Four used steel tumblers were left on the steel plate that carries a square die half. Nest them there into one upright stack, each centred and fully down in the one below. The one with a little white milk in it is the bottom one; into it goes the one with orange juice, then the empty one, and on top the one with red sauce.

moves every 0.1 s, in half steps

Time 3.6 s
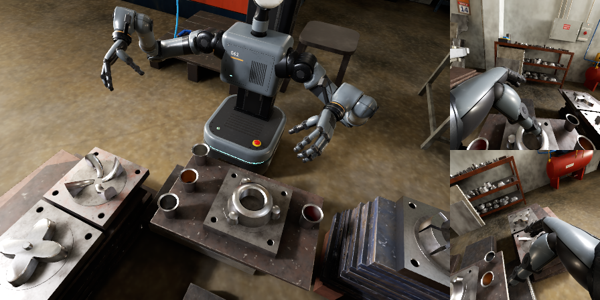C549 R418635447550566444417517447096t517487622i529606624m506607625r482607621e423665552 L562639383424563485504527596096t517513622i529394624m506393625r482393621e646676460

hold
R500496500 L500496500
R500488500e500488500 L500488500e500488500
R500476500e500476500 L500476500e499476501
R500464500e501464501 L500466500e500464503
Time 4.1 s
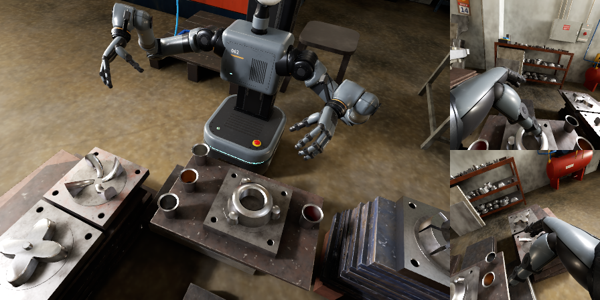C549 R418631447550566444417517447096t517487622i529606624m506607625r482607621e423663552 L562635383424563485504527596096t517513622i529394624m506393625r482393621e646673460

R500456500e500456500 L500456500e500456500
R500446500e497450497 L500446500e501450496
R501446501e497450497 L500444500e501450493
R500452500e499454499 L500452500e500454497
R500456500e500456500 L500456500e501458501
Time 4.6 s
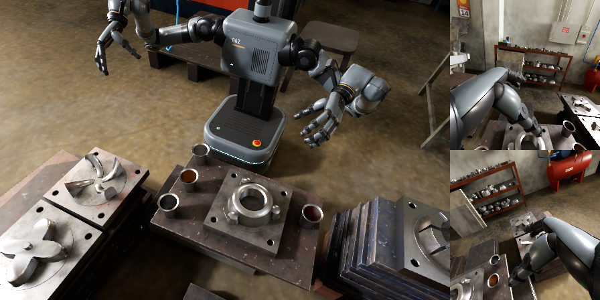C549 R418618447550566444417517447096t517487622i529606624m506607625r482607621e422650551 L562622383424563485504527596096t517513622i529394624m506393625r482393621e646660459

R500458500e500458500 L500458500e501458501
R500458500e500458500 L500458500e500458500
R500458500e500458500 L500458500e500458500
R500460500e501460501 L500460500e499460501
R500458500e501458501 L500458500e500458500
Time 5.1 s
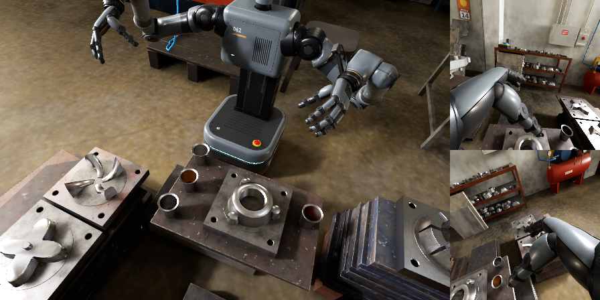C549 R418607447550566444417517447096t517487622i529606624m506607625r482607621e422638551 L562610383424563485504527596096t517513622i529394624m506393625r482393621e646649459

R500458500e500458500 L500458500e500458500
R500460500e500460500 L500460500e501460501
R500460500e500460500 L500460500e500460500
R500460500e500460500 L500458500e500460500
R500458500e500460500 L501458501e500460500
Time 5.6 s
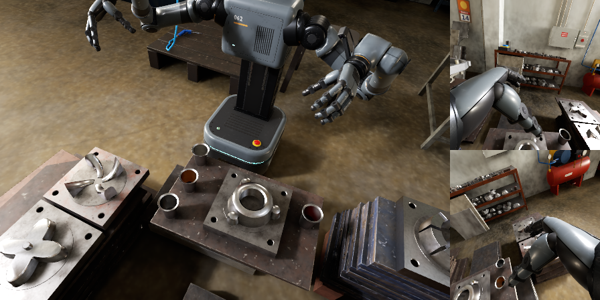C549 R418596447550566444417517447096t517487622i529606624m506607625r482607621e422627551 L562599383424563485504527596096t517513622i529394624m506393625r482393621e646638459

R500462500e501462501 L501462501e500462503
R500470500e504466504 L500472500e499466507
R500482500e504478504 L500482500e499478507
hold
hold
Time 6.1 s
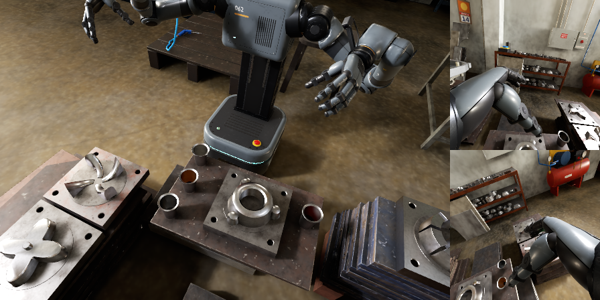C549 R418591447550566444417517447096t517487622i529606624m506607625r482607621e423620552 L563594383424563485504527596096t517513622i529394623m506393625r482393621e646631460

hold
hold
hold
R508510494501500501500
R520522486
R534538474503500503500
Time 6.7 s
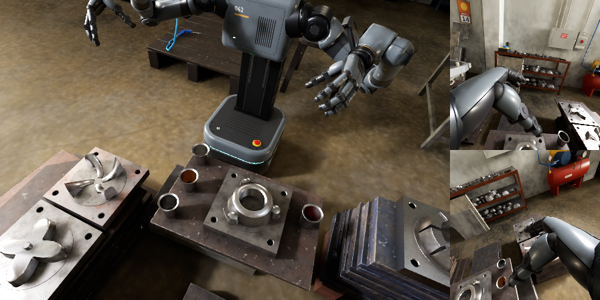C549 R420593446550567444417517447096t517487622i529606623m506607625r482607621e423621552 L563594383424563485504527596096t517513622i529394623m506393625r482393621e646631460

R542552466506500506500
R549562459506500508500
R556568455506500508500
R559570455506502508500
R559570455507502510500
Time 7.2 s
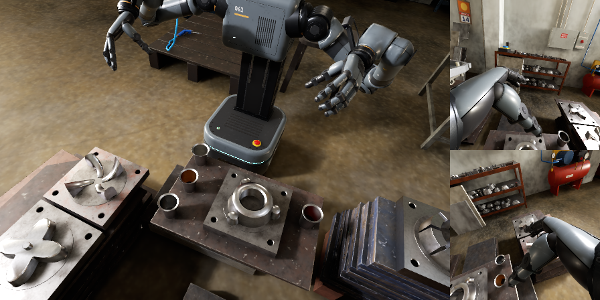C549 R433610435545573448416514448096t517487622i529606623m506607625r482607621e423621550 L563594383424563485504527596096t517513622i529394623m506393625r482393621e646631460

R558570453507500510500
R558570453509500508500
R559570452509500508500
R561572453509500511500
R559572455509500511500
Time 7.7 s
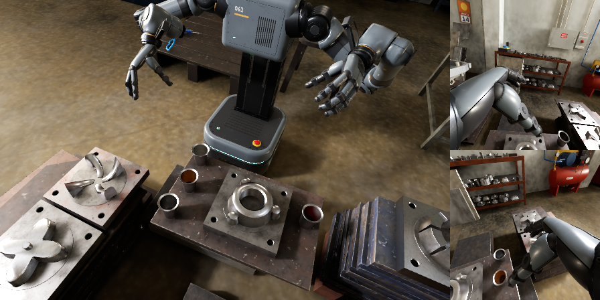C549 R449629422537581454415511449096t517487622i529606623m506607625r482607621e422623536 L563594383424563485504527596096t517513622i529394623m506393625r482393621e646631460

R559570455509500511500
R558572453509500511500
R556574455509500511500
R554578457509500508500
R551580460509500508500e532526445
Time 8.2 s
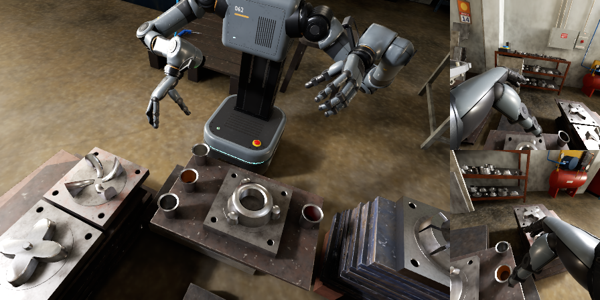C549 R464649410529588461414506450096t517487622i529606623m506607625r482607621e428631518 L563594383424563485504527596096t517513622i529394623m506393625r482393621e646631460

R545584463507502510500e534522449
R539588469507502510500e534524457
R530594476507500510500e532526470
R520598483507500510500e531526480
R510602490507500507500e528524489
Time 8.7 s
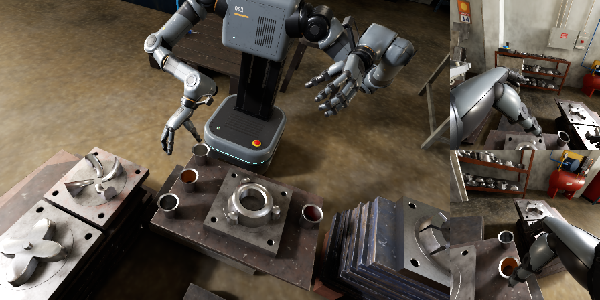C549 R473674402520593468413502451096t517487622i529606623m506607625r482607621e437638507 L563594383424563485504527596096t517513622i529394623m506393625r482393621e646631460

R506602494506500506500e525524494
R501594496504500507500e524522496
R503582497503500506500e523520494
R501562499
R501544499
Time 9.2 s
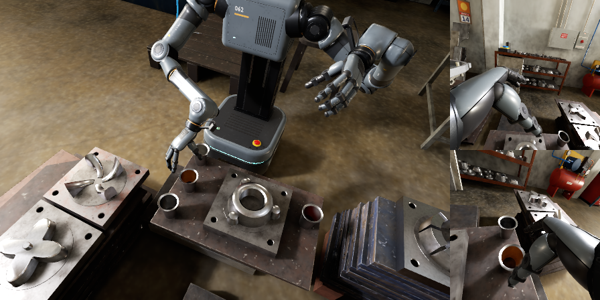C549 R474697401515595472413500451096t517487622i529606623m506607625r482607621e444643506 L563594383424563485504527596096t517513622i529394624m506393625r482393621e646631460

R501522499
R500506500
hold
hold
hold
R501510496
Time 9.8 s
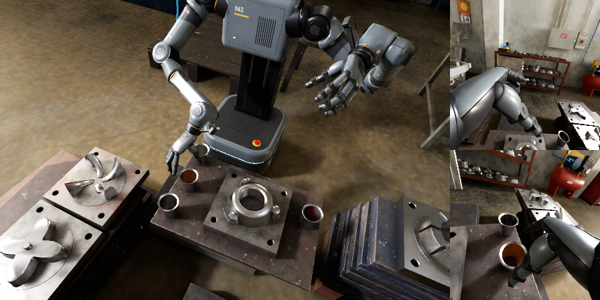C549 R474700401516595472413500451096t517487622i529606623m506607625r482607621e445644506 L563594383424563485504527596096t517513622i529394623m506393625r482393621e646631460

R506522491
R508536489
R510544487
R508544491
R507536496e514504491
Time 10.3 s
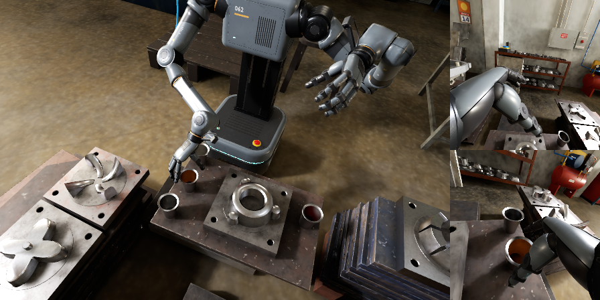C549 R476710398516595472413500451096t517487622i529606623m506607625r482607621e450647503 L563594383424563485504527596096t517513622i529394623m506393625r482393621e646631460

R504528499
R504522499
R503514500
hold
hold
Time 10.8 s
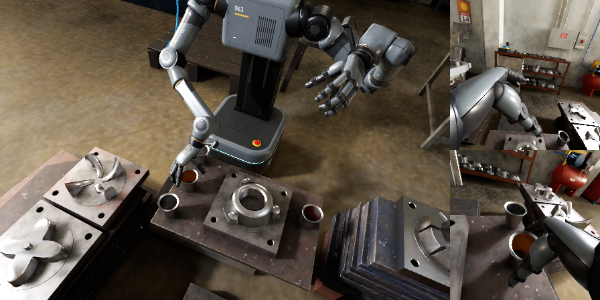C549 R477715398516595472413500451096t517487622i529606623m506607625r482607621e452647502 L563594383424563485504527596096t517513622i529394623m506393625r482393621e646631460

Rt500502501i500498501m500497500r500497500
Rt500504501i500496501m500495500r500495500
Rt500504501i500496501m500495500r500495500
Rt500504501i499494501m500495500r500495500
Rt500508501i499494500m500495500r500495500
Rm500495500r500495500
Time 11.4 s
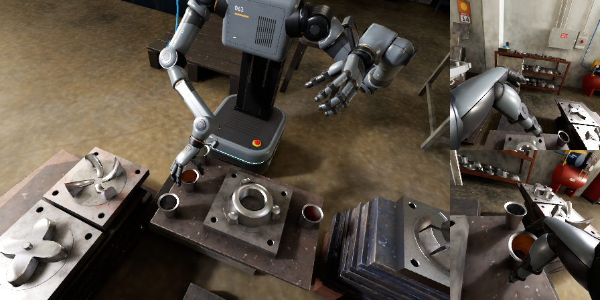C549 R477714398516595472413500451088t517494624i528598625m506599625r483599621e452647502 L563594383424563485504527596096t517513622i529394623m506393625r482393621e646631460

Ri500496500m500495500r500495500
Rt500503500i500495500m500495500r500495500
Rt500503500i500495500m500495500r500495500
Rt500503500i500495500m500495500r500495500
Rt500503500i500495500m500495500r500495500
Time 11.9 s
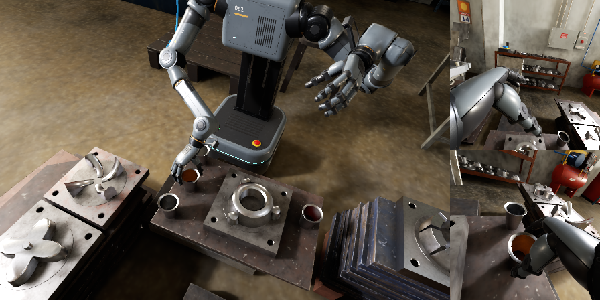C549 R477714398516595472413500451073t517501624i528591625m506591624r483591621e452647502 L563594383424563485504527596096t517513622i529394623m506393625r482393621e646631460

Rt500503500i500495500m500495500r500495500
Rt499503500i500495500m500495500r500495500
Rt499498500i500501500m500495500r500495500
Ri500501500m500495500r500495500
Rm500495500r500495500
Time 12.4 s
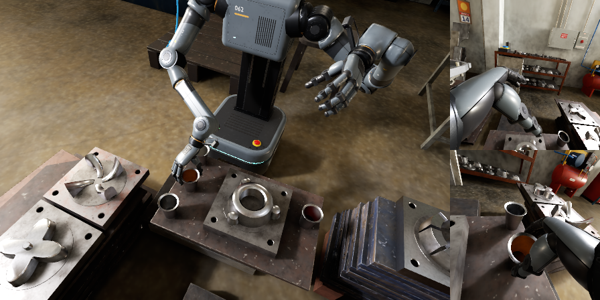C549 R477714398516595472413500451068t516501624i527588625m506584625r484583621e452647502 L563594383424563485504527596096t517513622i529394623m506393625r482393621e646631460

Rt501512500i499493500m500498500r500498500
Rt502525499i499486500m500496499r500499500
R500498500t502534497i499482499m500493499
R500488500t501528497i499482499m500491498
R500472500t502529496i498478498m500486498r500496500
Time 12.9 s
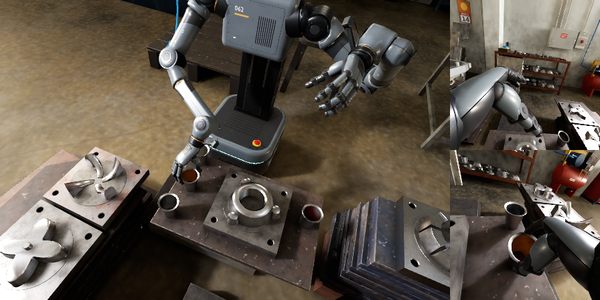C549 R477714398516595472413500451059t516510624i527586624m506584625r484581621e451647503 L563594383424563485504527596096t517513622i529394623m506393625r482393621e646631460

R500454500
R500438500t504528496m500486497e477484500
R500418503e472478500
R503406511500498500500e469478506
R506412537500496500500e463482523
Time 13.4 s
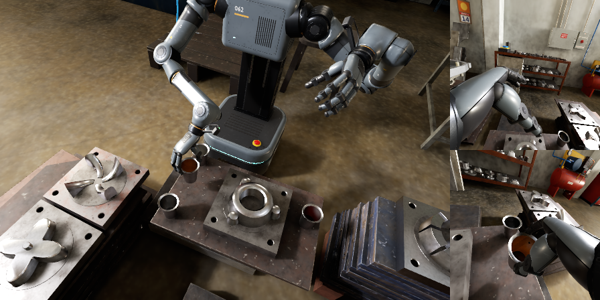C549 R477695399516594471413500451058t516509623i527585624m506583625r485577621e445643503 L563594383424563485504527596096t517513622i529394623m506393625r482393621e646631460

R507428564503496500500
R512454585503496500500
R513478595500496500500
R513496589500496500500e473500564
R512502576e479496552
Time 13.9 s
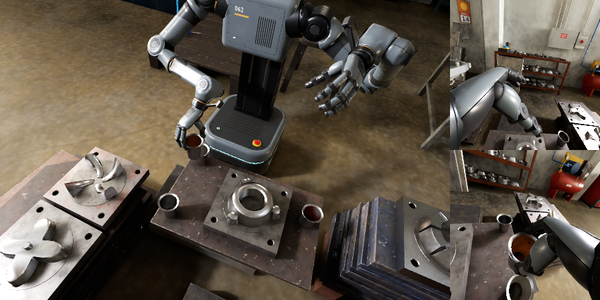C549 R480684420517594472415499447058t516509623i527585624m506583625r485577621e437642518 L563594383424563485504527596096t517513622i529394623m506393625r482393621e646631460

R509504557
R506504540501498499500 L500500500
R503504520
R501502507
R500500500501500501500
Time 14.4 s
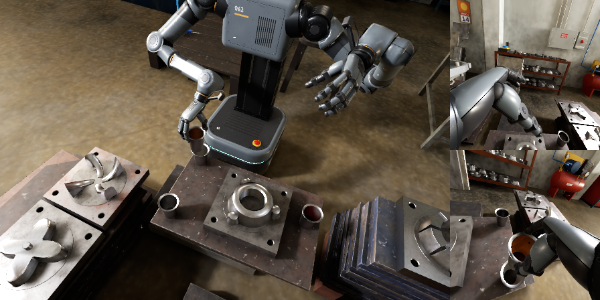C549 R481685429518595472416500446058t516509623i527585624m506583625r485577621e435642525 L563594383424563485504527596096t517513622i529394623m506393625r482393621e646631460

hold
hold
hold
Rt505529496
hold
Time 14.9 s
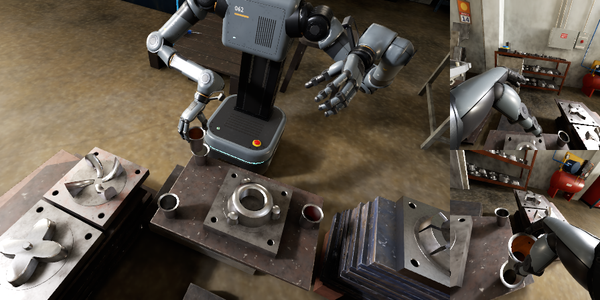C549 R481685429517595473416500446058t516509623i527585624m506583625r485577621e435642524 L563594383424563485504527596096t517513622i529394623m506393625r482393621e646631460

hold
hold
hold
R506504506
R513510513
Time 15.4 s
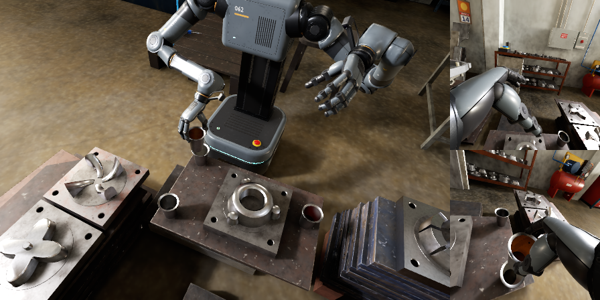C549 R481685429517595473416500446058t517509623i527585624m506583625r485577621e435642524 L563594383424563485504527596096t517513622i529394623m506393625r482393621e646631460

R517520517
R517530517
R511540514500500503500
R504544507e507508501
R501546501t502529496e506506500
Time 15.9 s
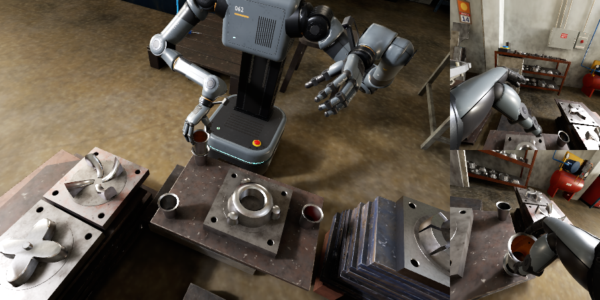C549 R485694433516595473416499446058t517509623i527585624m506583625r485577621e438645526 L563594383424563485504527596096t517513622i529394623m506393625r482393621e646631460

R500544500e507508501
R501538501e507508504
R499530501e506506503
R497522500
R500518500
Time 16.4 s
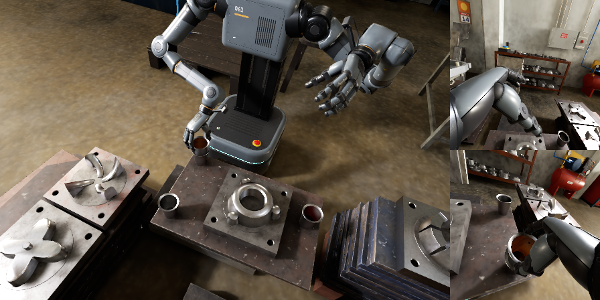C549 R485704433516595473416499446058t516509623i527585624m506583625r485577621e439647527 L563594383424563485504527596096t517513622i529394623m506393625r482393621e646631460

hold
hold
hold
R500500500t502522498i499484499m500490498
R500502500t501507500i500495500m500497500
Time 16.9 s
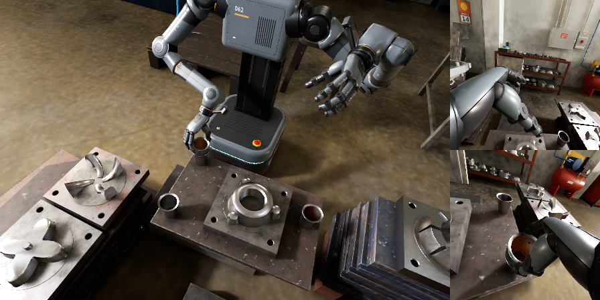C549 R485705433516595473416499446059t516509623i527585624m506583625r485577621e440647527 L563594383424563485504527596096t517513622i529394623m506393625r482393621e646631460

Rt500499500i500501500m500501500r500501500
Ri500501500r500502500
Rt500499500i500501500m500502500r500503500
Rt500499500i500501500m500502500r500503500
Rt500496500i500505500m500507500r499507500
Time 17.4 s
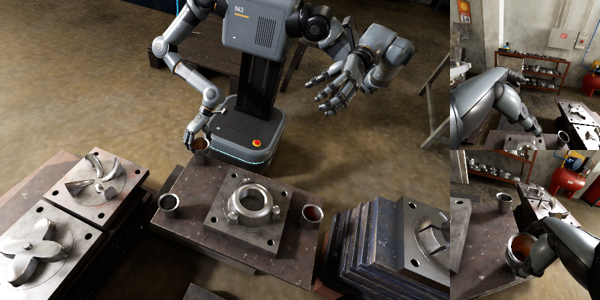C549 R485705433516595473416499446065t516506623i527588624m506586625r484580621e440647527 L563594383424563485504527596096t517513622i529394623m506393625r482393621e646631460

Rt501489500i501511500m500511500r498517500
Rt501485500i501515500m500515500r498521500
Rt501485499m500515500r498517500
Ri501506499
Rt500497499r499506500
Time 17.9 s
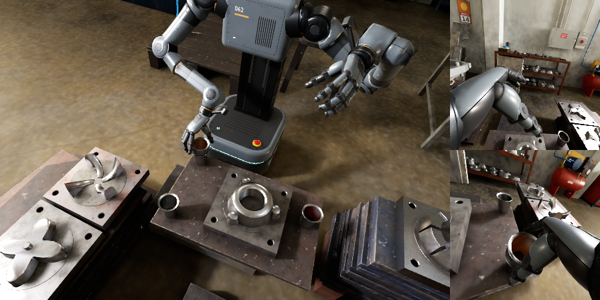C549 R485705433516595473416499446096t517488622i529604624m506606625r482604621e440647527 L563594383424563485504527596096t517513622i529394623m506393625r482393621e646631460

hold
hold
hold
hold
hold
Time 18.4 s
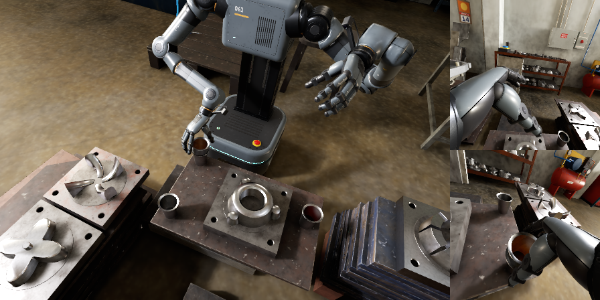C549 R485705433516595473416499446096t517487622i529606624m506607625r482607621e440647527 L563594383424563485504527596096t517513622i529394623m506393625r482393621e646631460

hold
hold
hold
hold
hold
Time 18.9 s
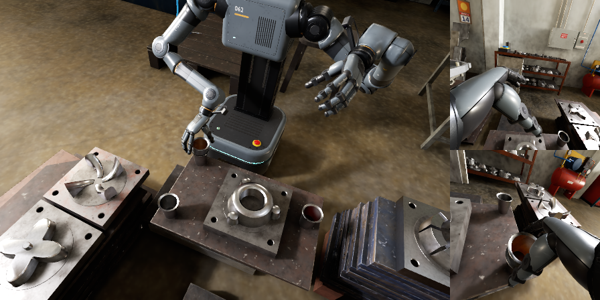C549 R485705433516595473416499446096t517487622i529606624m506607625r482607621e440647527 L563594383424563485504527596096t517513622i529394623m506393625r482393621e646631460

hold
hold
R500496500
R500482500
R499462499
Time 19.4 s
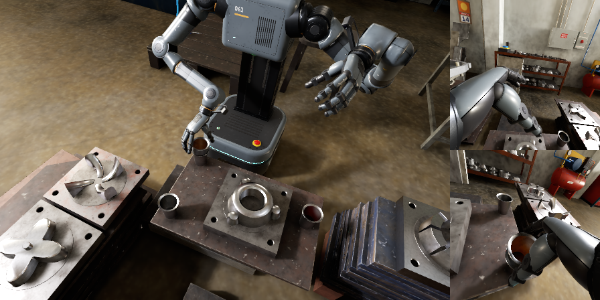C549 R485704433516595473416499446096t517487622i529606624m506607625r482607621e439647527 L563594383424563485504527596096t517513622i529394623m506393625r482393621e646631460

R497440494e486484492
R491426483e483478483
R477438452e487480468
R464462422501498499500e494482455
R456482405e498482448
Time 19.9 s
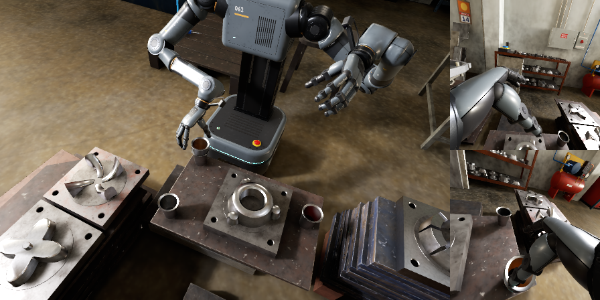C549 R480689423516595473416499446096t517487622i529606624m506607625r482607621e436643520 L563594383424563485504527596096t517513622i529394623m506393625r482393621e646631460

R453492403499498499500e504482448
R452498401e508484446
R452500401497498500500e511482443
R452500401499498499500e515482442
R450500400499498499500e520482441
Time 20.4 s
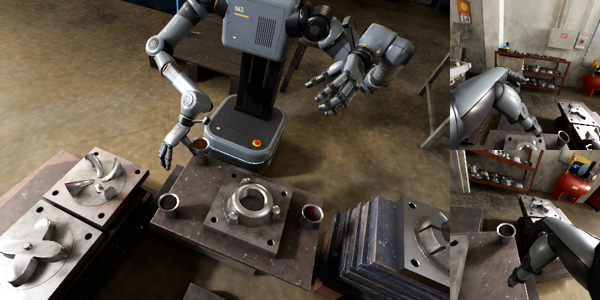C549 R468688396518595473417500444096t517487622i529606624m506607625r482607621e439638505 L563594383424563485504527596096t517513622i529394623m506393625r482393621e646631460

R452506401497498500500e528482438
R456516405497498500500e535482436
R466534418
R477550432
R490550459497500500500
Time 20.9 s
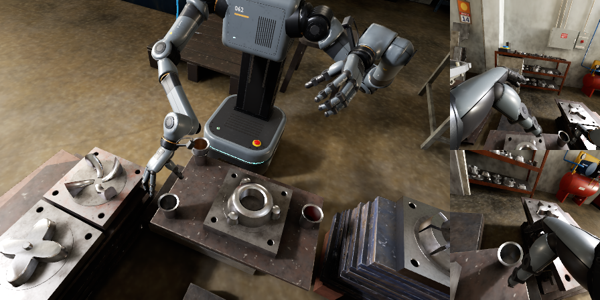C549 R458695373519594473418501443096t517487622i529606624m506607625r482607621e450634488 L563594383424563485504527596096t517513622i529394623m506393625r482393621e646631460

R499542482
R501526496
hold
hold
hold
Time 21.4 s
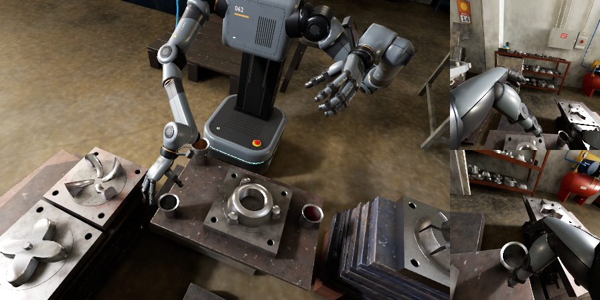C549 R458700371519594472418500443096t517487622i529606624m506607625r482607621e454635486 L563594383424563485504527596096t517513622i529394623m506393625r482393621e646631460

hold
hold
hold
hold
hold
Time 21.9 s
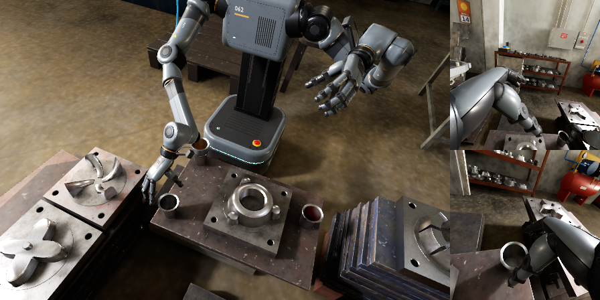C549 R458700371519594472418500443096t517487622i529606624m506607625r482607621e454635486 L563594383424563485504527596096t517513622i529394623m506393625r482393621e646631460

hold
hold
hold
hold
hold
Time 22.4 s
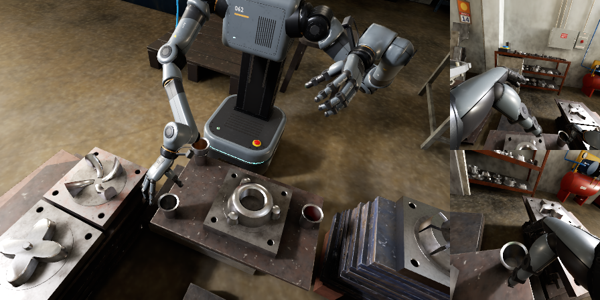C549 R458700371519594472418500443096t517487622i529606624m506607625r482607621e454635486 L563594383424563485504527596096t517513622i529394623m506393625r482393621e646631460

hold
hold
hold
R503510497
R506522494
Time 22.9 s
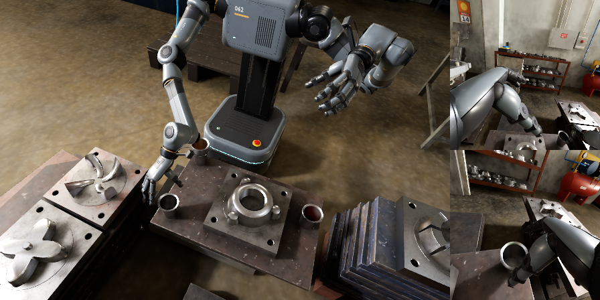C549 R458701370519594472418500443096t517487622i529606624m506607625r482607621e455636486 L563594383424563485504527596096t517513622i529394623m506393625r482393621e646631460

R510534493
R511542491
R510542493
R507536496
R506528497
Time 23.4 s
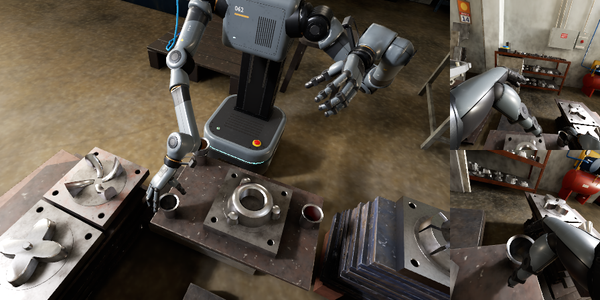C549 R460711369519594472418500443096t517487622i529606624m506607625r482607621e464638482 L563594383424563485504527596096t517513622i529394623m506393625r482393621e646631460

R504522499
hold
R500504500
hold
hold
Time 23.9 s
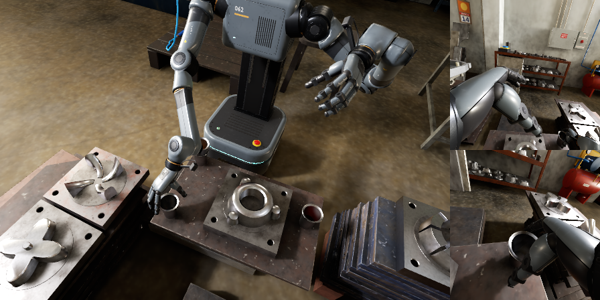C549 R461714368519594472418500443096t517487622i529606624m506607625r482607621e467638481 L563594383424563485504527596096t517513622i529394623m506393625r482393621e646631460

hold
hold
hold
hold
hold
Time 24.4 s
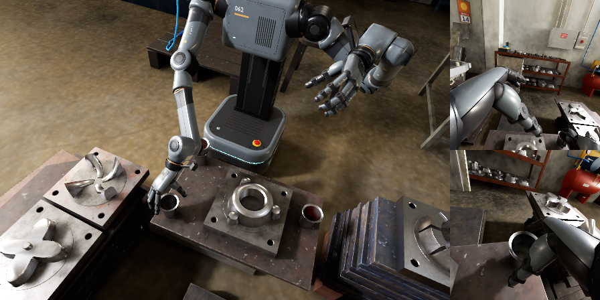C549 R461714368519594472418500443096t517487622i529606624m506607625r482607621e467638481 L563594383424563485504527596096t517513622i529394624m506393625r482393621e646631460

hold
hold
hold
hold
hold
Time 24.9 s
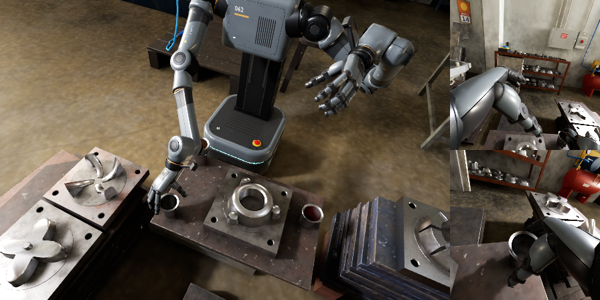C549 R461714368519594472418500443096t517487622i529606624m506607625r482607621e467638481 L563594383424563485504527596096t517513622i529394623m506393625r482393621e646631460

hold
hold
hold
Rt500510502i500497501m500497500r500496500
Rt500511502i500496502m500495500r500495500
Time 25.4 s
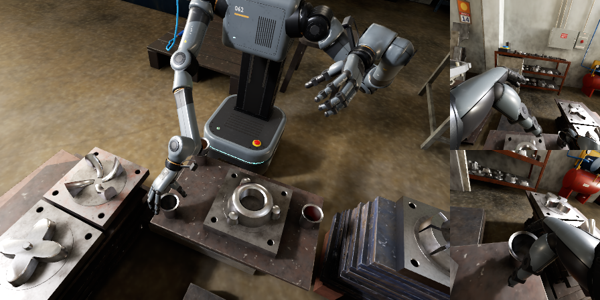C549 R461714368519594472418500443096t517489622i529605624m506606625r482606621e467638481 L563594383424563485504527596096t517513622i529394624m506393625r482393621e646631460

Rt500509501i500495501
Rt500505500i499494501m500496500r500496500
Rt500505500i500503499m500496500r500496500
Rt500505500m500496500r500496500
Rt499500500m500496500r500496500
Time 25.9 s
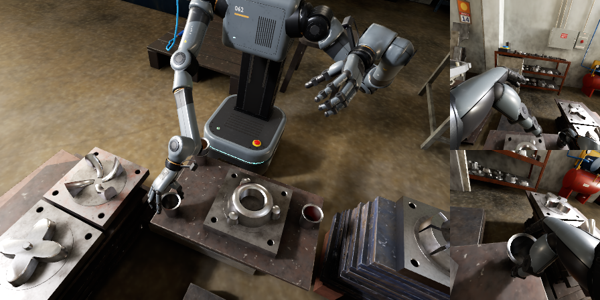C549 R461714368519594472418500443082t517501624i528600625m506599625r483599621e467638481 L563594383424563485504527596096t517513622i529394623m506393625r482393621e646631460

Rt500498500m500496500r500496500
Rt500498500m500496500r500496500
Rm500496500r500496500
Rm500496500r500496500
Rm500495500r500496500
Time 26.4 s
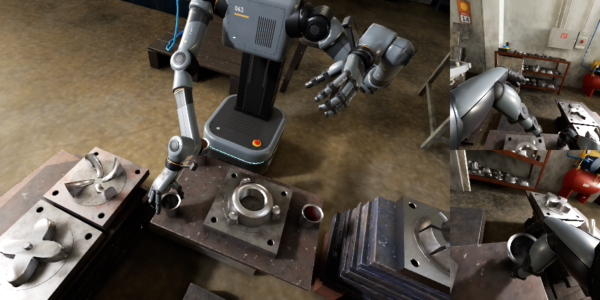C549 R461714368519594472418500443081t517500624i529602625m506592625r483593621e467638481 L563594383424563485504527596096t517513622i529394623m506393625r482393621e646631460

Rm500495500r500496500
Rm500495500r500496500
Rm500495500r500496500
Rm500495500r500496500
Rm500495500r500496500
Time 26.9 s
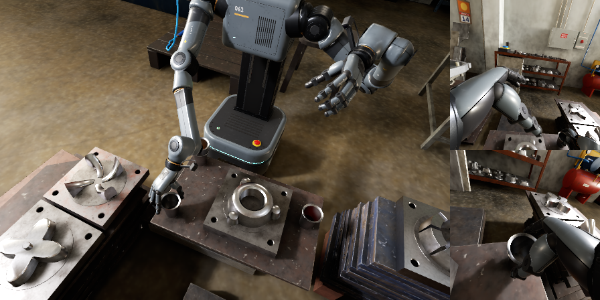C549 R461714368519594472418500443077t517500624i529602625m506585625r484586621e467638481 L563594383424563485504527596096t517513622i529394623m506393625r482393621e646631460

Rm500495500r500495500
Rm500495500r500495500
Rt500508501i500497501m500498499r500504500
Rt500521501i499490503m500496499
Rt501532498i499484503m500492498
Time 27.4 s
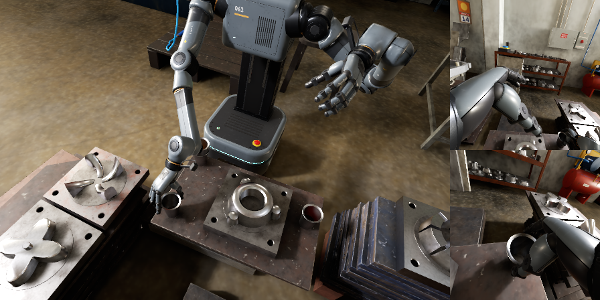C549 R461714368519594472418500443069t517505624i528598626m506583625r484586621e467638481 L563594383424563485504527596096t517513622i529394624m506393625r482393621e646631460

R500496500t501529497i499485502m500488497
R500488500t502526496i499485501m500483496r500499500
R500474500t502524497m500481496r500498500
R499456501i499487501e460488509
R500440500i500489501
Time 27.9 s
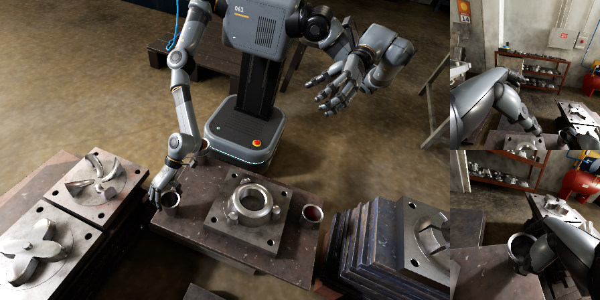C549 R461709368519594472418500443061t516510624i528592627m506584625r484586621e462637482 L563594383424563485504527596096t517513622i529394623m506393625r482393621e646631460

R500424500
R501412501
R503402506
R506402517500502500500e452474514
R513414541
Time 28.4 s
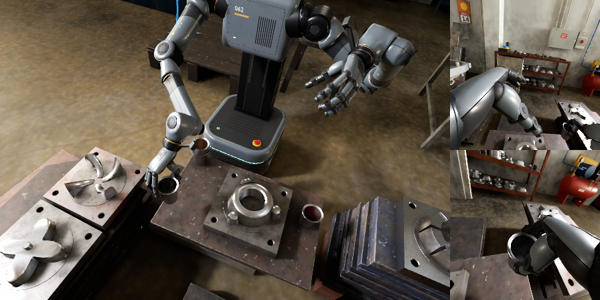C549 R461686370519594471417499444061t516510624i528592627m506584625r484585621e450632486 L563594383424563485504527596096t517513622i529394623m506393625r482393621e646631460

R521432564
R529458582503502500500
R531480593e462514558
R533494597e466516562
R533500597501500499500e472518562
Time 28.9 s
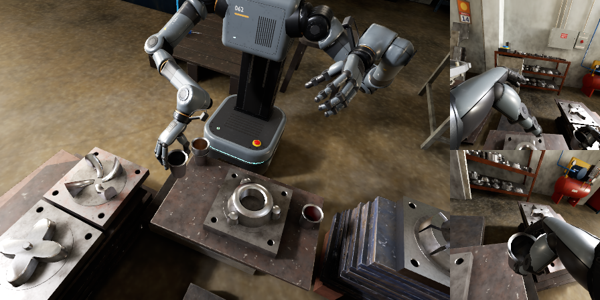C549 R468675392518594471417499445061t516510624i528592627m506584625r484585621e439634500 L563594383424563485504527596096t517513622i529394623m506393625r482393621e646631460

R534502599501502499500e478518562
R534504599e480516559
R533502597e485514558
R531502593e489512554
R527502581501502499500e492508545
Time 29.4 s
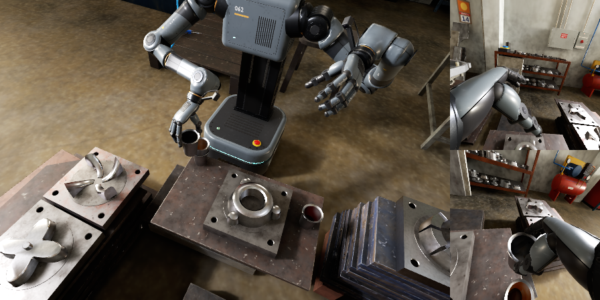C549 R477675417518594471416499446061t516510624i528592627m506584625r484585621e434638517 L563594383424563485504527596096t517513622i529394623m506393625r482393621e646631460

R523502565t503525497i500490501
R517502548
R511502534501500501500
R506502517
hold
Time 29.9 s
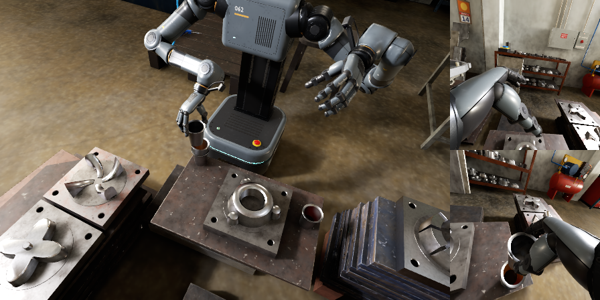C549 R481675429518594471415499447061t517510624i528592627m506584625r484585621e433639523 L563594383424563485504527596096t517513622i529394623m506393625r482393621e646631460

hold
hold
R506504506
R511510511
R516520518500500503500
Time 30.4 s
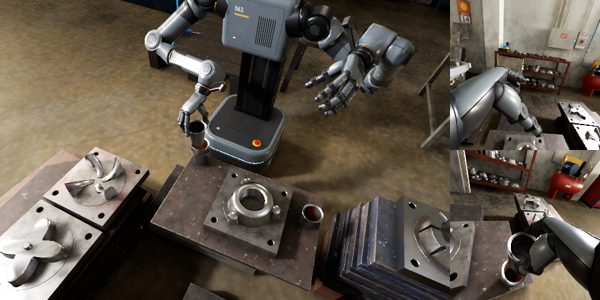C549 R482676430518594471416500446061t517510624i528592626m506584625r484585621e434640524 L563594383424563485504527596096t517513622i529394623m506393625r482393621e646631460

R517528520
R510538513500500503500
R504544504e504506504
R501546501
R500544500
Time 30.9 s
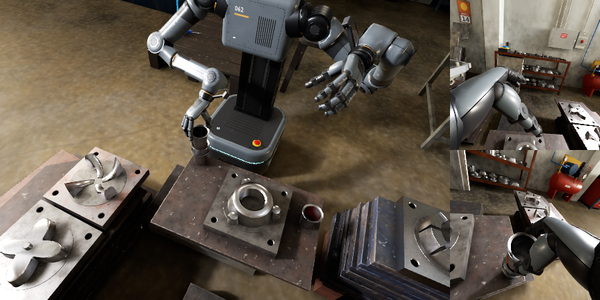C549 R485687433516595472416498446061t517510624i528592626m506584625r484585621e436643525 L563594383424563485504527596096t517513622i529394623m506393625r482393621e646631460

R501538501
R500528500
R500522500
R499518501
hold
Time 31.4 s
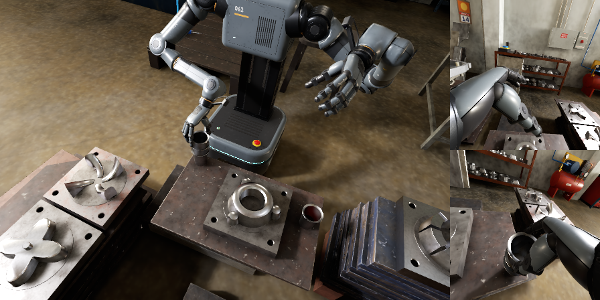C549 R485695433516595472416498446061t517510624i528592626m506584625r484585621e437645527 L563594383424563485504527596096t517513622i529394623m506393625r482393621e646631460

R500502500
hold
Rt501525497i500490501
Rt501519499i500493501m500487498 L500502500
R500502500t500506500i500497501m500495500 L506514497501498499500
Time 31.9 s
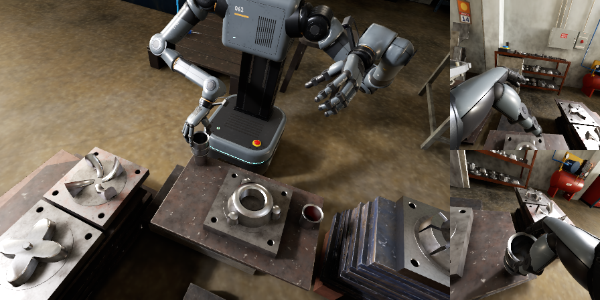C549 R485695433516595472416498446062t517510624i528592626m506584625r484585621e437645527 L563594383424563485504527596096t517513622i529394623m506393625r482393621e646631460

Rt500499500i500501500m500501500r500501500 L516528493503494497500
Rt500499500r500502500 L525548486504490496500
Rt500499500i500501500m500502499r500503500 L532566484508486494500
Rt500499500i500501500m500502500r500503500 L540578480511480491500
Rt500494500i500505499m500507500r499507500 L542584477511478489500
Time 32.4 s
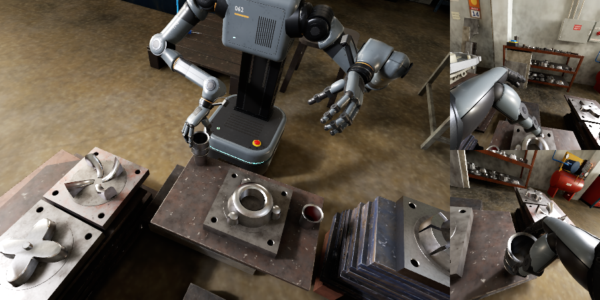C549 R485695433516595472416498446068t517507623i528596626m506586625r484588621e437645527 L570608379429568481494521597096t517513622i529394623m506393625r482393621e648634468

Rt501485500i501508498m500515500r499512500 L544588476511476489500e504512535
R500496500t501479497i501509497m500519499r499513500 L545590477514474489500e503512531
R500484500t500487497i501505498 L545588477514472489500e503506525
R499466501t500495498r499507499e491488494 L544588476513472487500e503502517
R499444501500502500500t500499500e489484492 L542590477514472486500e501502510
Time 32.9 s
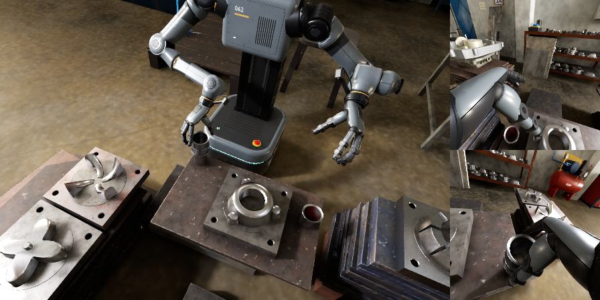C549 R485692433516595472416498446096t517487621i529602625m506607624r482604621e436644526 L582632372442577474472512595096t517513622i529394623m506393625r482393621e648636476

R492430503500504500500r500503500e486484494 L542590477514472486500e499504504
R470430518499512499500e480482514 L541590479514472486500e496506499
R445440536497520500500e476478538 L537592480516472487500e491510494
R427456548497526500500e473472558 L531594480516472487500e489514489
R420474553496528499500e473468567 L527596482513474487500e483516486
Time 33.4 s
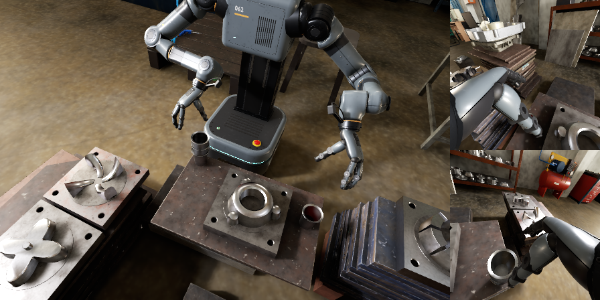C549 R474675440512594468409498458096t517487622i529602625m506607624r482607621e431638533 L593658367458587473450503586096t517513622i529394623m506393625r482393621e647639475

R415484554496530499500e478466571 L520598486513474487500e479520485
R414486555497532497500e480462571 L510600490513476487500e473524482
R414486555499532499500e483456568 L500600492511476489500e477514475
R415486554497532500500e486452565 L496600496511478489500e491494463
R417484553496532499500e496458566 L496594496508482491500e498482459
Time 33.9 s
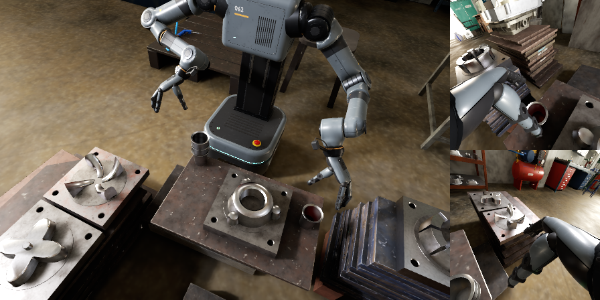C549 R451671454504592462401499486096t517487622i529602625m506607624r482607621e426627552 L596685364473593475432500573096t517513622i529394623m506393625r482393621e642642469

R420486553496530499500e519488578 L499584496507486493500e496488465
R424486548497526500500e534510576 L500562497e496492476
R431490544499522501500e534510565 L500542500e500492486
R446492534499516501500e523500545 L500522500e501494493
R465494524500510500500e513494530 Le501498496
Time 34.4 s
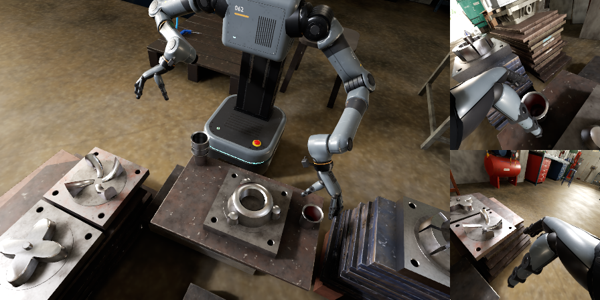C549 R432668466497591459400500507096t517487622i529602625m506607624r482607621e432625570 L596700363477595477428500569096t517513622i529394623m506393625r482393621e641639463

R482498513
hold
hold
hold
L499510499e499498493
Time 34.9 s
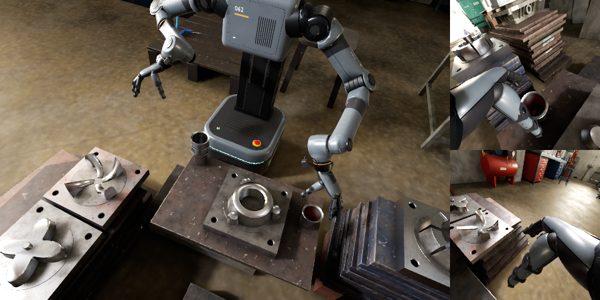C549 R430667468496591460400500509096t517487622i529602625m506607624r482607621e432624572 L596700363477595477428500569096t517513622i529394623m506393625r482393621e641639463

L496522496e499494484
L493534493e496488476
L491540492e493486470
L494538494499498499500e493488473
L496534499e494490477
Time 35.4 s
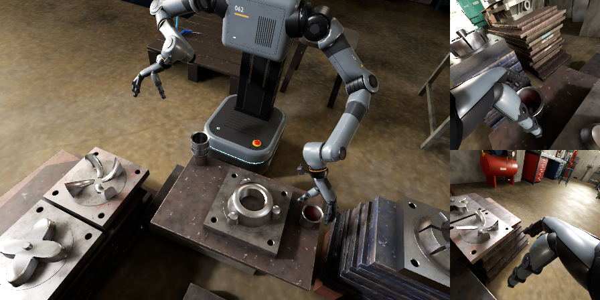C549 R430667468496591460400500509096t517487622i529602625m506607624r482607621e432624572 L594709361478595476427500569096t517513622i529394623m506393625r482393621e640637457

R500498500 L494526500500500500500e496490482
L496520499e496492484
L500512500e497496492
L500504500
hold
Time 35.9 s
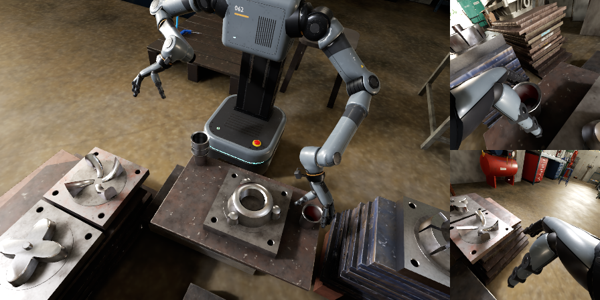C549 R430667468496591460400500509096t517487622i529602625m506607624r482607621e432624572 L593714361478595476427500569096t517513622i529394623m506393625r482393621e639635454

hold
Lt500496501i500504501m500505500r500505500
hold
Li500505501m500505500r500505500
Lt500493501i499506500m500505500r500505500
Lt500492501m500505500r500505500
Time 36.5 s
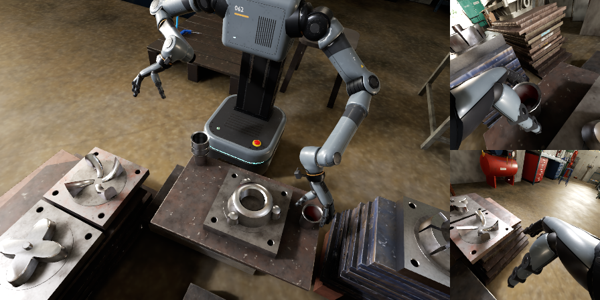C549 R430667468496591460400500509096t517487622i529602625m506607624r482607621e432624572 L593714361478595476427500569090t517507623i528401625m506400625r483400621e639635454

Li500505500m500505500r500505500
Lt500496500i499505500m500505500r500505500
Lt500497500i499506500m500505500r500505500
Lt500497500i500499500m500505500r500505500
Lt500496500i500497500m500505500r500505500
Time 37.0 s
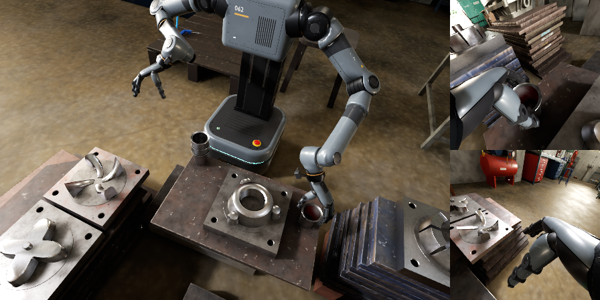C549 R430667468496591460400500509096t517487622i529602625m506607624r482607621e432624572 L593714361478595477427500569075t517499624i528408625m506408625r483408621e639635454

Lm500505500r500505500
Lt500497500m500505500r500505500
Lt499497500m500505500r500505500
Lt499497500m500505500r500505500
Lt500497500m500499500r500505500
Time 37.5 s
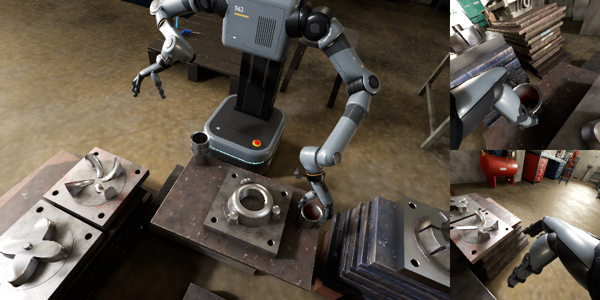C549 R430667468496591460400500509096t517487622i529602625m506607624r482607621e432624572 L593714361478595477427500569068t517495624i528405625m506414625r484416621e639635454

Lt500495500i500504501m500501500r500499500
Lt501483499i499511501m500505499r500498500
Lt502473497i499517501m500510499
L500492500t502472496i499516500m500512498
L500480500t502471495i499519499m500516498r500501500
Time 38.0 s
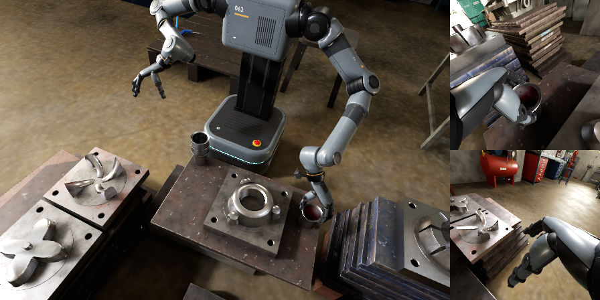C549 R430667468496591460400500509096t517487622i529602625m506607624r482607621e432624572 L593713361478595477427500569060t517489624i527410625m506414625r484416621e639635454

L500462500r500503500
L500444500i499517499
L500424500500504500500i499515500
L501406499500510500500
L501394499500514500500e534442503
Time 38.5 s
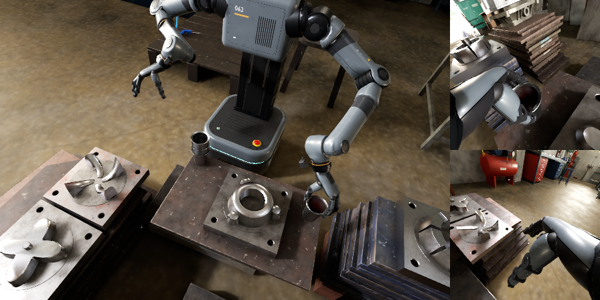C549 R430667468496591460400500509096t517487622i529602625m506607624r482607621e432624572 L593697361477595477430500571059t516489623i527412625m506415625r484419621e645626453

L501390499500516500500
L492392506501518501500
L476398516501518501500
L453414530500518500500
L431442544501520499500e500484494
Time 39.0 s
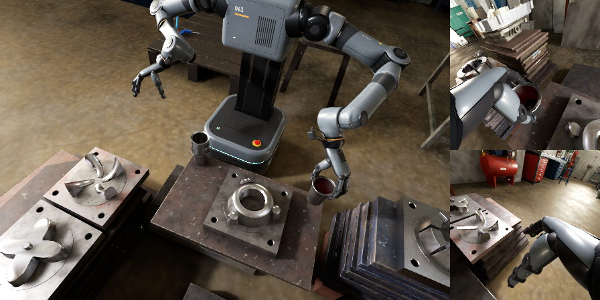C549 R430667468496591460400500509096t517487622i529602625m506607624r482607621e432624572 L588670365473594481442500581059t516489623i527412625m506415625r484419621e652609454

L414468553500522500500
L408488558500522500500
L407498560500520500500
L407498560501522501500
L407500560501522501500
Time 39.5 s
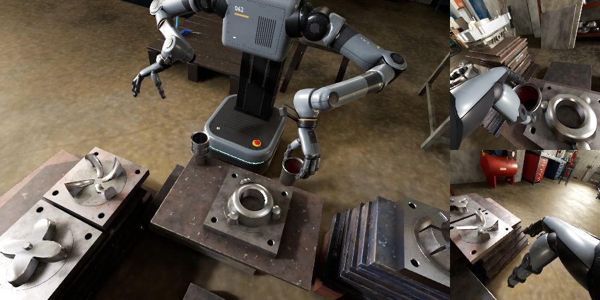C549 R430667468496591460400500509096t517487622i529602625m506607624r482607621e432624572 L563666381471595486459500591059t516489623i527412625m506415625r484419621e648614449

L407500560500522500500e466542475
L407500560500522500500e460548475
L407500560501524501500t504471495m500515497e455546475
L407498560501522501500
L407498560500522500500
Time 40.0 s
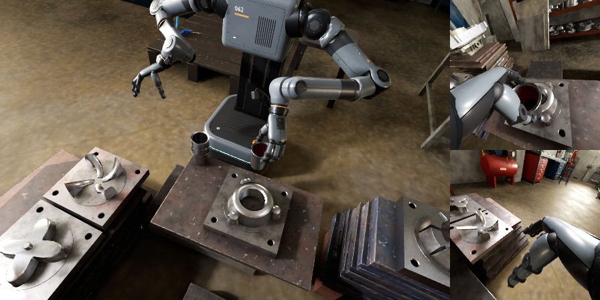C549 R430667468496591460400500509096t517487622i529602625m506607624r482607621e432624572 L539666397468595493478500598059t517489624i527412625m506415625r484419621e637625442

L407500560500522500500
L408500561500522500500e431542473
L407500560500520500500e425542476
L407498560501520501500e421520466
L408498558501518501500e419490451
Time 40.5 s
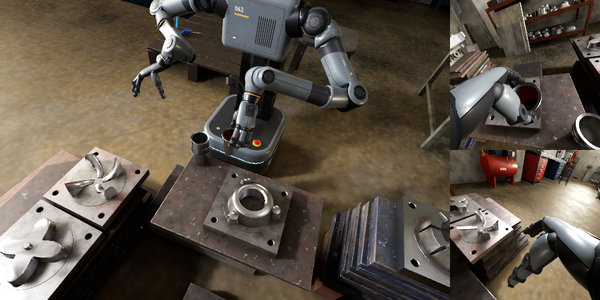C549 R430667468496591460400500509096t517487622i529602625m506607624r482607621e432624572 L513666413468595499497500600059t517489624i527412625m506415625r484419621e617635434

L411498558500518500500e415470444
L417498553500516500500e415462449
L428498547500512500500e421462461
R500500500 L444498537500510500500e433466471
L459498527e452476480
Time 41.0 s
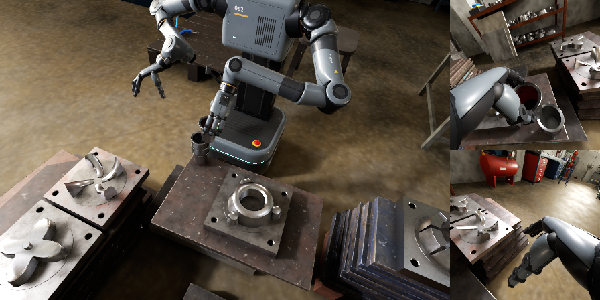C549 R430667468496591460400500509096t517487622i529602625m506607624r482607621e432624572 L493666427468595503511500599059t517489624i527412625m506415625r484419621e596626422

L476500516501504501500
hold
L499498501
Lt501471495
hold
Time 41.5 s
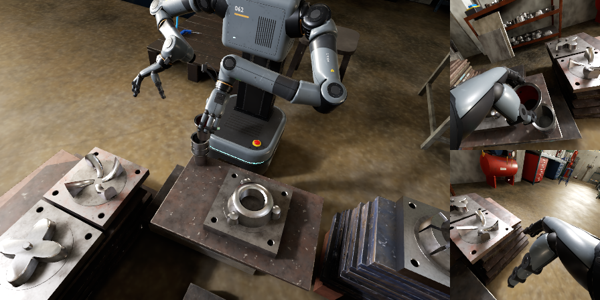C549 R430667468496591460400500509096t517487622i529602625m506607624r482607621e432624572 L489666429468595504512500599059t517489624i527412625m506415625r484419621e592625421

L497500503
L492502509497500500500e482492496
L482508516494500497500e466486492
L475514523494500497500e452480492
L479524521494500497500e453480493
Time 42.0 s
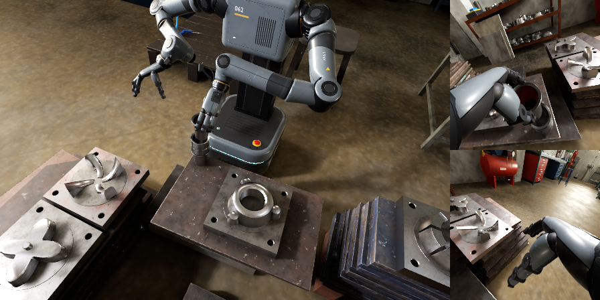C549 R430667468496591460400500509096t517487622i529602625m506607624r482607621e432624572 L486668432469595502512502599059t516489623i527412625m506415625r484419621e586622420

L489538511494500497500e469482494
L497546503e479484496
L500546500e484484496
L501542499e487486496
L501534499500500500500e490492499
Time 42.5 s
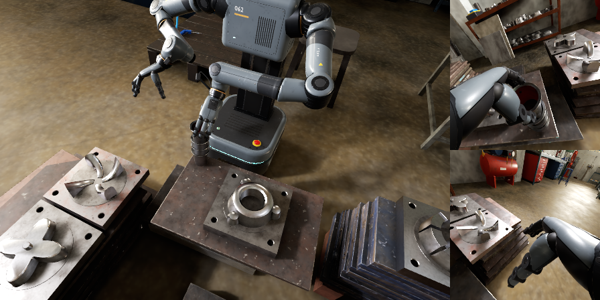C549 R430667468496591460400500509096t517487622i529602625m506607624r482607621e432624572 L484679434470595500513504599059t516489623i527412625m506415625r484419621e580618418

L501526499e490494499
L501520499e490492499
L500512500e493494499
L501506499t504471495i499516500
hold
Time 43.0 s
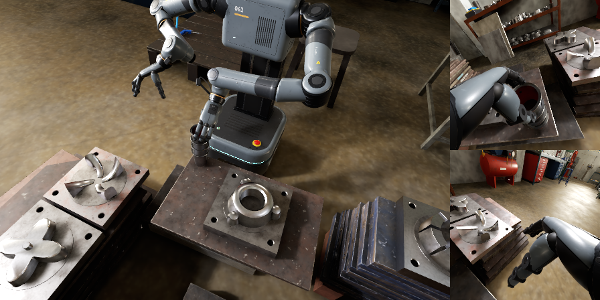C549 R430667468496591460400500509096t517487622i529602625m506607624r482607621e432624572 L484684434470595500513504599059t517489623i527412625m506415625r484419621e578617418

hold
hold
Lt501485499i500508500m500507499
L499502499t499500500i500501500m500501500
Lt500501500i500499500m500499500r500499500
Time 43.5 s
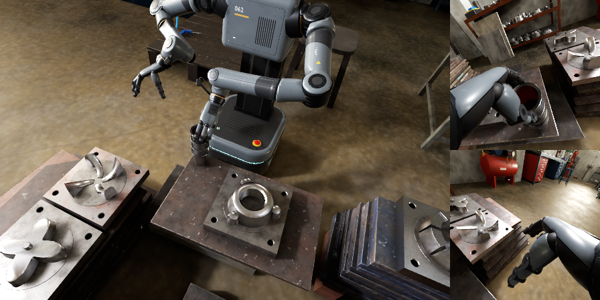C549 R430667468496591460400500509096t517487622i529602625m506607624r482607621e432624572 L484684434470595500512504599061t517491623i527411625m506415625r484419621e578617418

Lt500501500i500499500m500498500r500498500
Li500498500m500497500r500497500
Lt500501500i500498500m500497500r500496500
Lt500510500i501491500m500492500r499489500
Lt500518500i501485499m500488500r499484500
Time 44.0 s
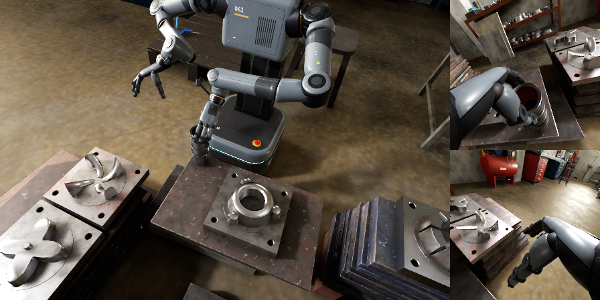C549 R430667468496591460400500509096t517487622i529602625m506607624r482607621e432624572 L484684434470595500512504599071t517495624i528405625m506409625r484412621e578617418

Lt500518498m500485499r498483500
Lm500488500r499491500
Lm500493500r499493500
hold
hold
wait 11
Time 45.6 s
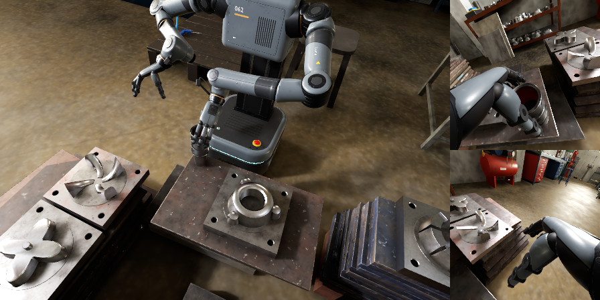C549 R430667468496591460400500509096t517487622i529602625m506607624r482607621e432624572 L484684434470595500513504599096t517513622i529394623m506393625r482393621e578617418

L501490501
L501476501
L500454500
L503436500
L523430503
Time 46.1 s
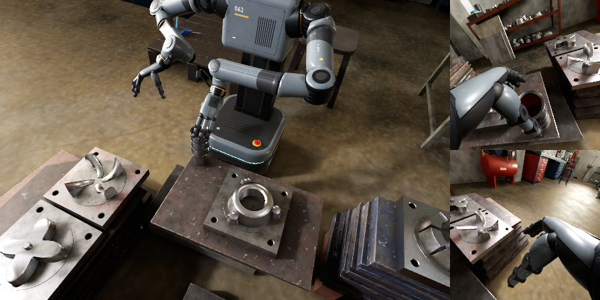C549 R430667468496591460400500509096t517487622i529602625m506607624r482607621e432624572 L485673434470595500513504599096t517513622i529394623m506393625r482393621e579612416

L555440510
L582460514
L596482514
L596496514501498499500e588486503
L589500512
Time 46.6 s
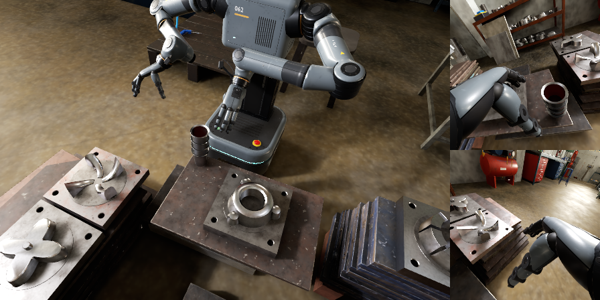C549 R430667468496591460400500509096t517487622i529602625m506607624r482607621e432624572 L508666437470595499512504599096t517513622i529394623m506393625r482393621e597605415

L574500511
L554502508
L534502506
hold
hold
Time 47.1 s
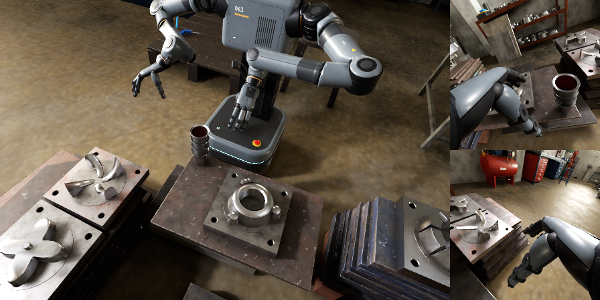C549 R430667468496591460400500509096t517487622i529602625m506607624r482607621e432624572 L518666439470595499512504599096t517513622i529394623m506393625r482393621e608602417

hold
hold
hold
hold
hold
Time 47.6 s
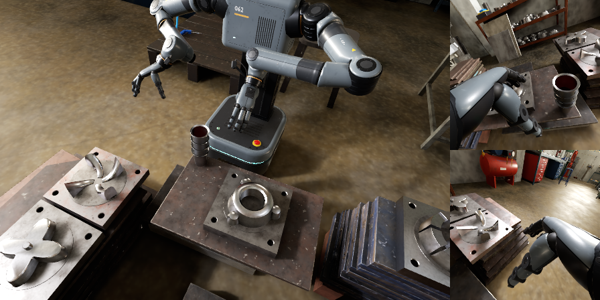C549 R430667468496591460400500509096t517487622i529602625m506607624r482607621e432624572 L518666439471596499512504599096t517513622i529394623m506393625r482393621e608602417

hold
hold
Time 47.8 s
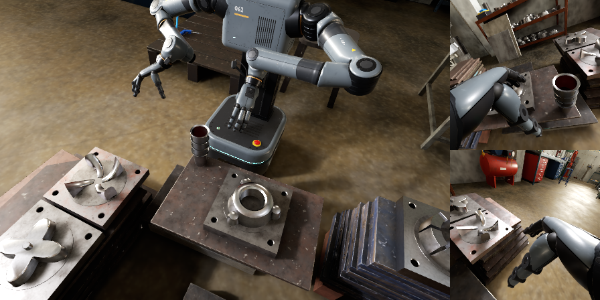C549 R430667468496591460400500509096t517487622i529602625m506607624r482607621e432624572 L518666439471596499512504599096t517513622i529394623m506393625r482393621e608602417

hold
hold
hold
hold
hold
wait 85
done
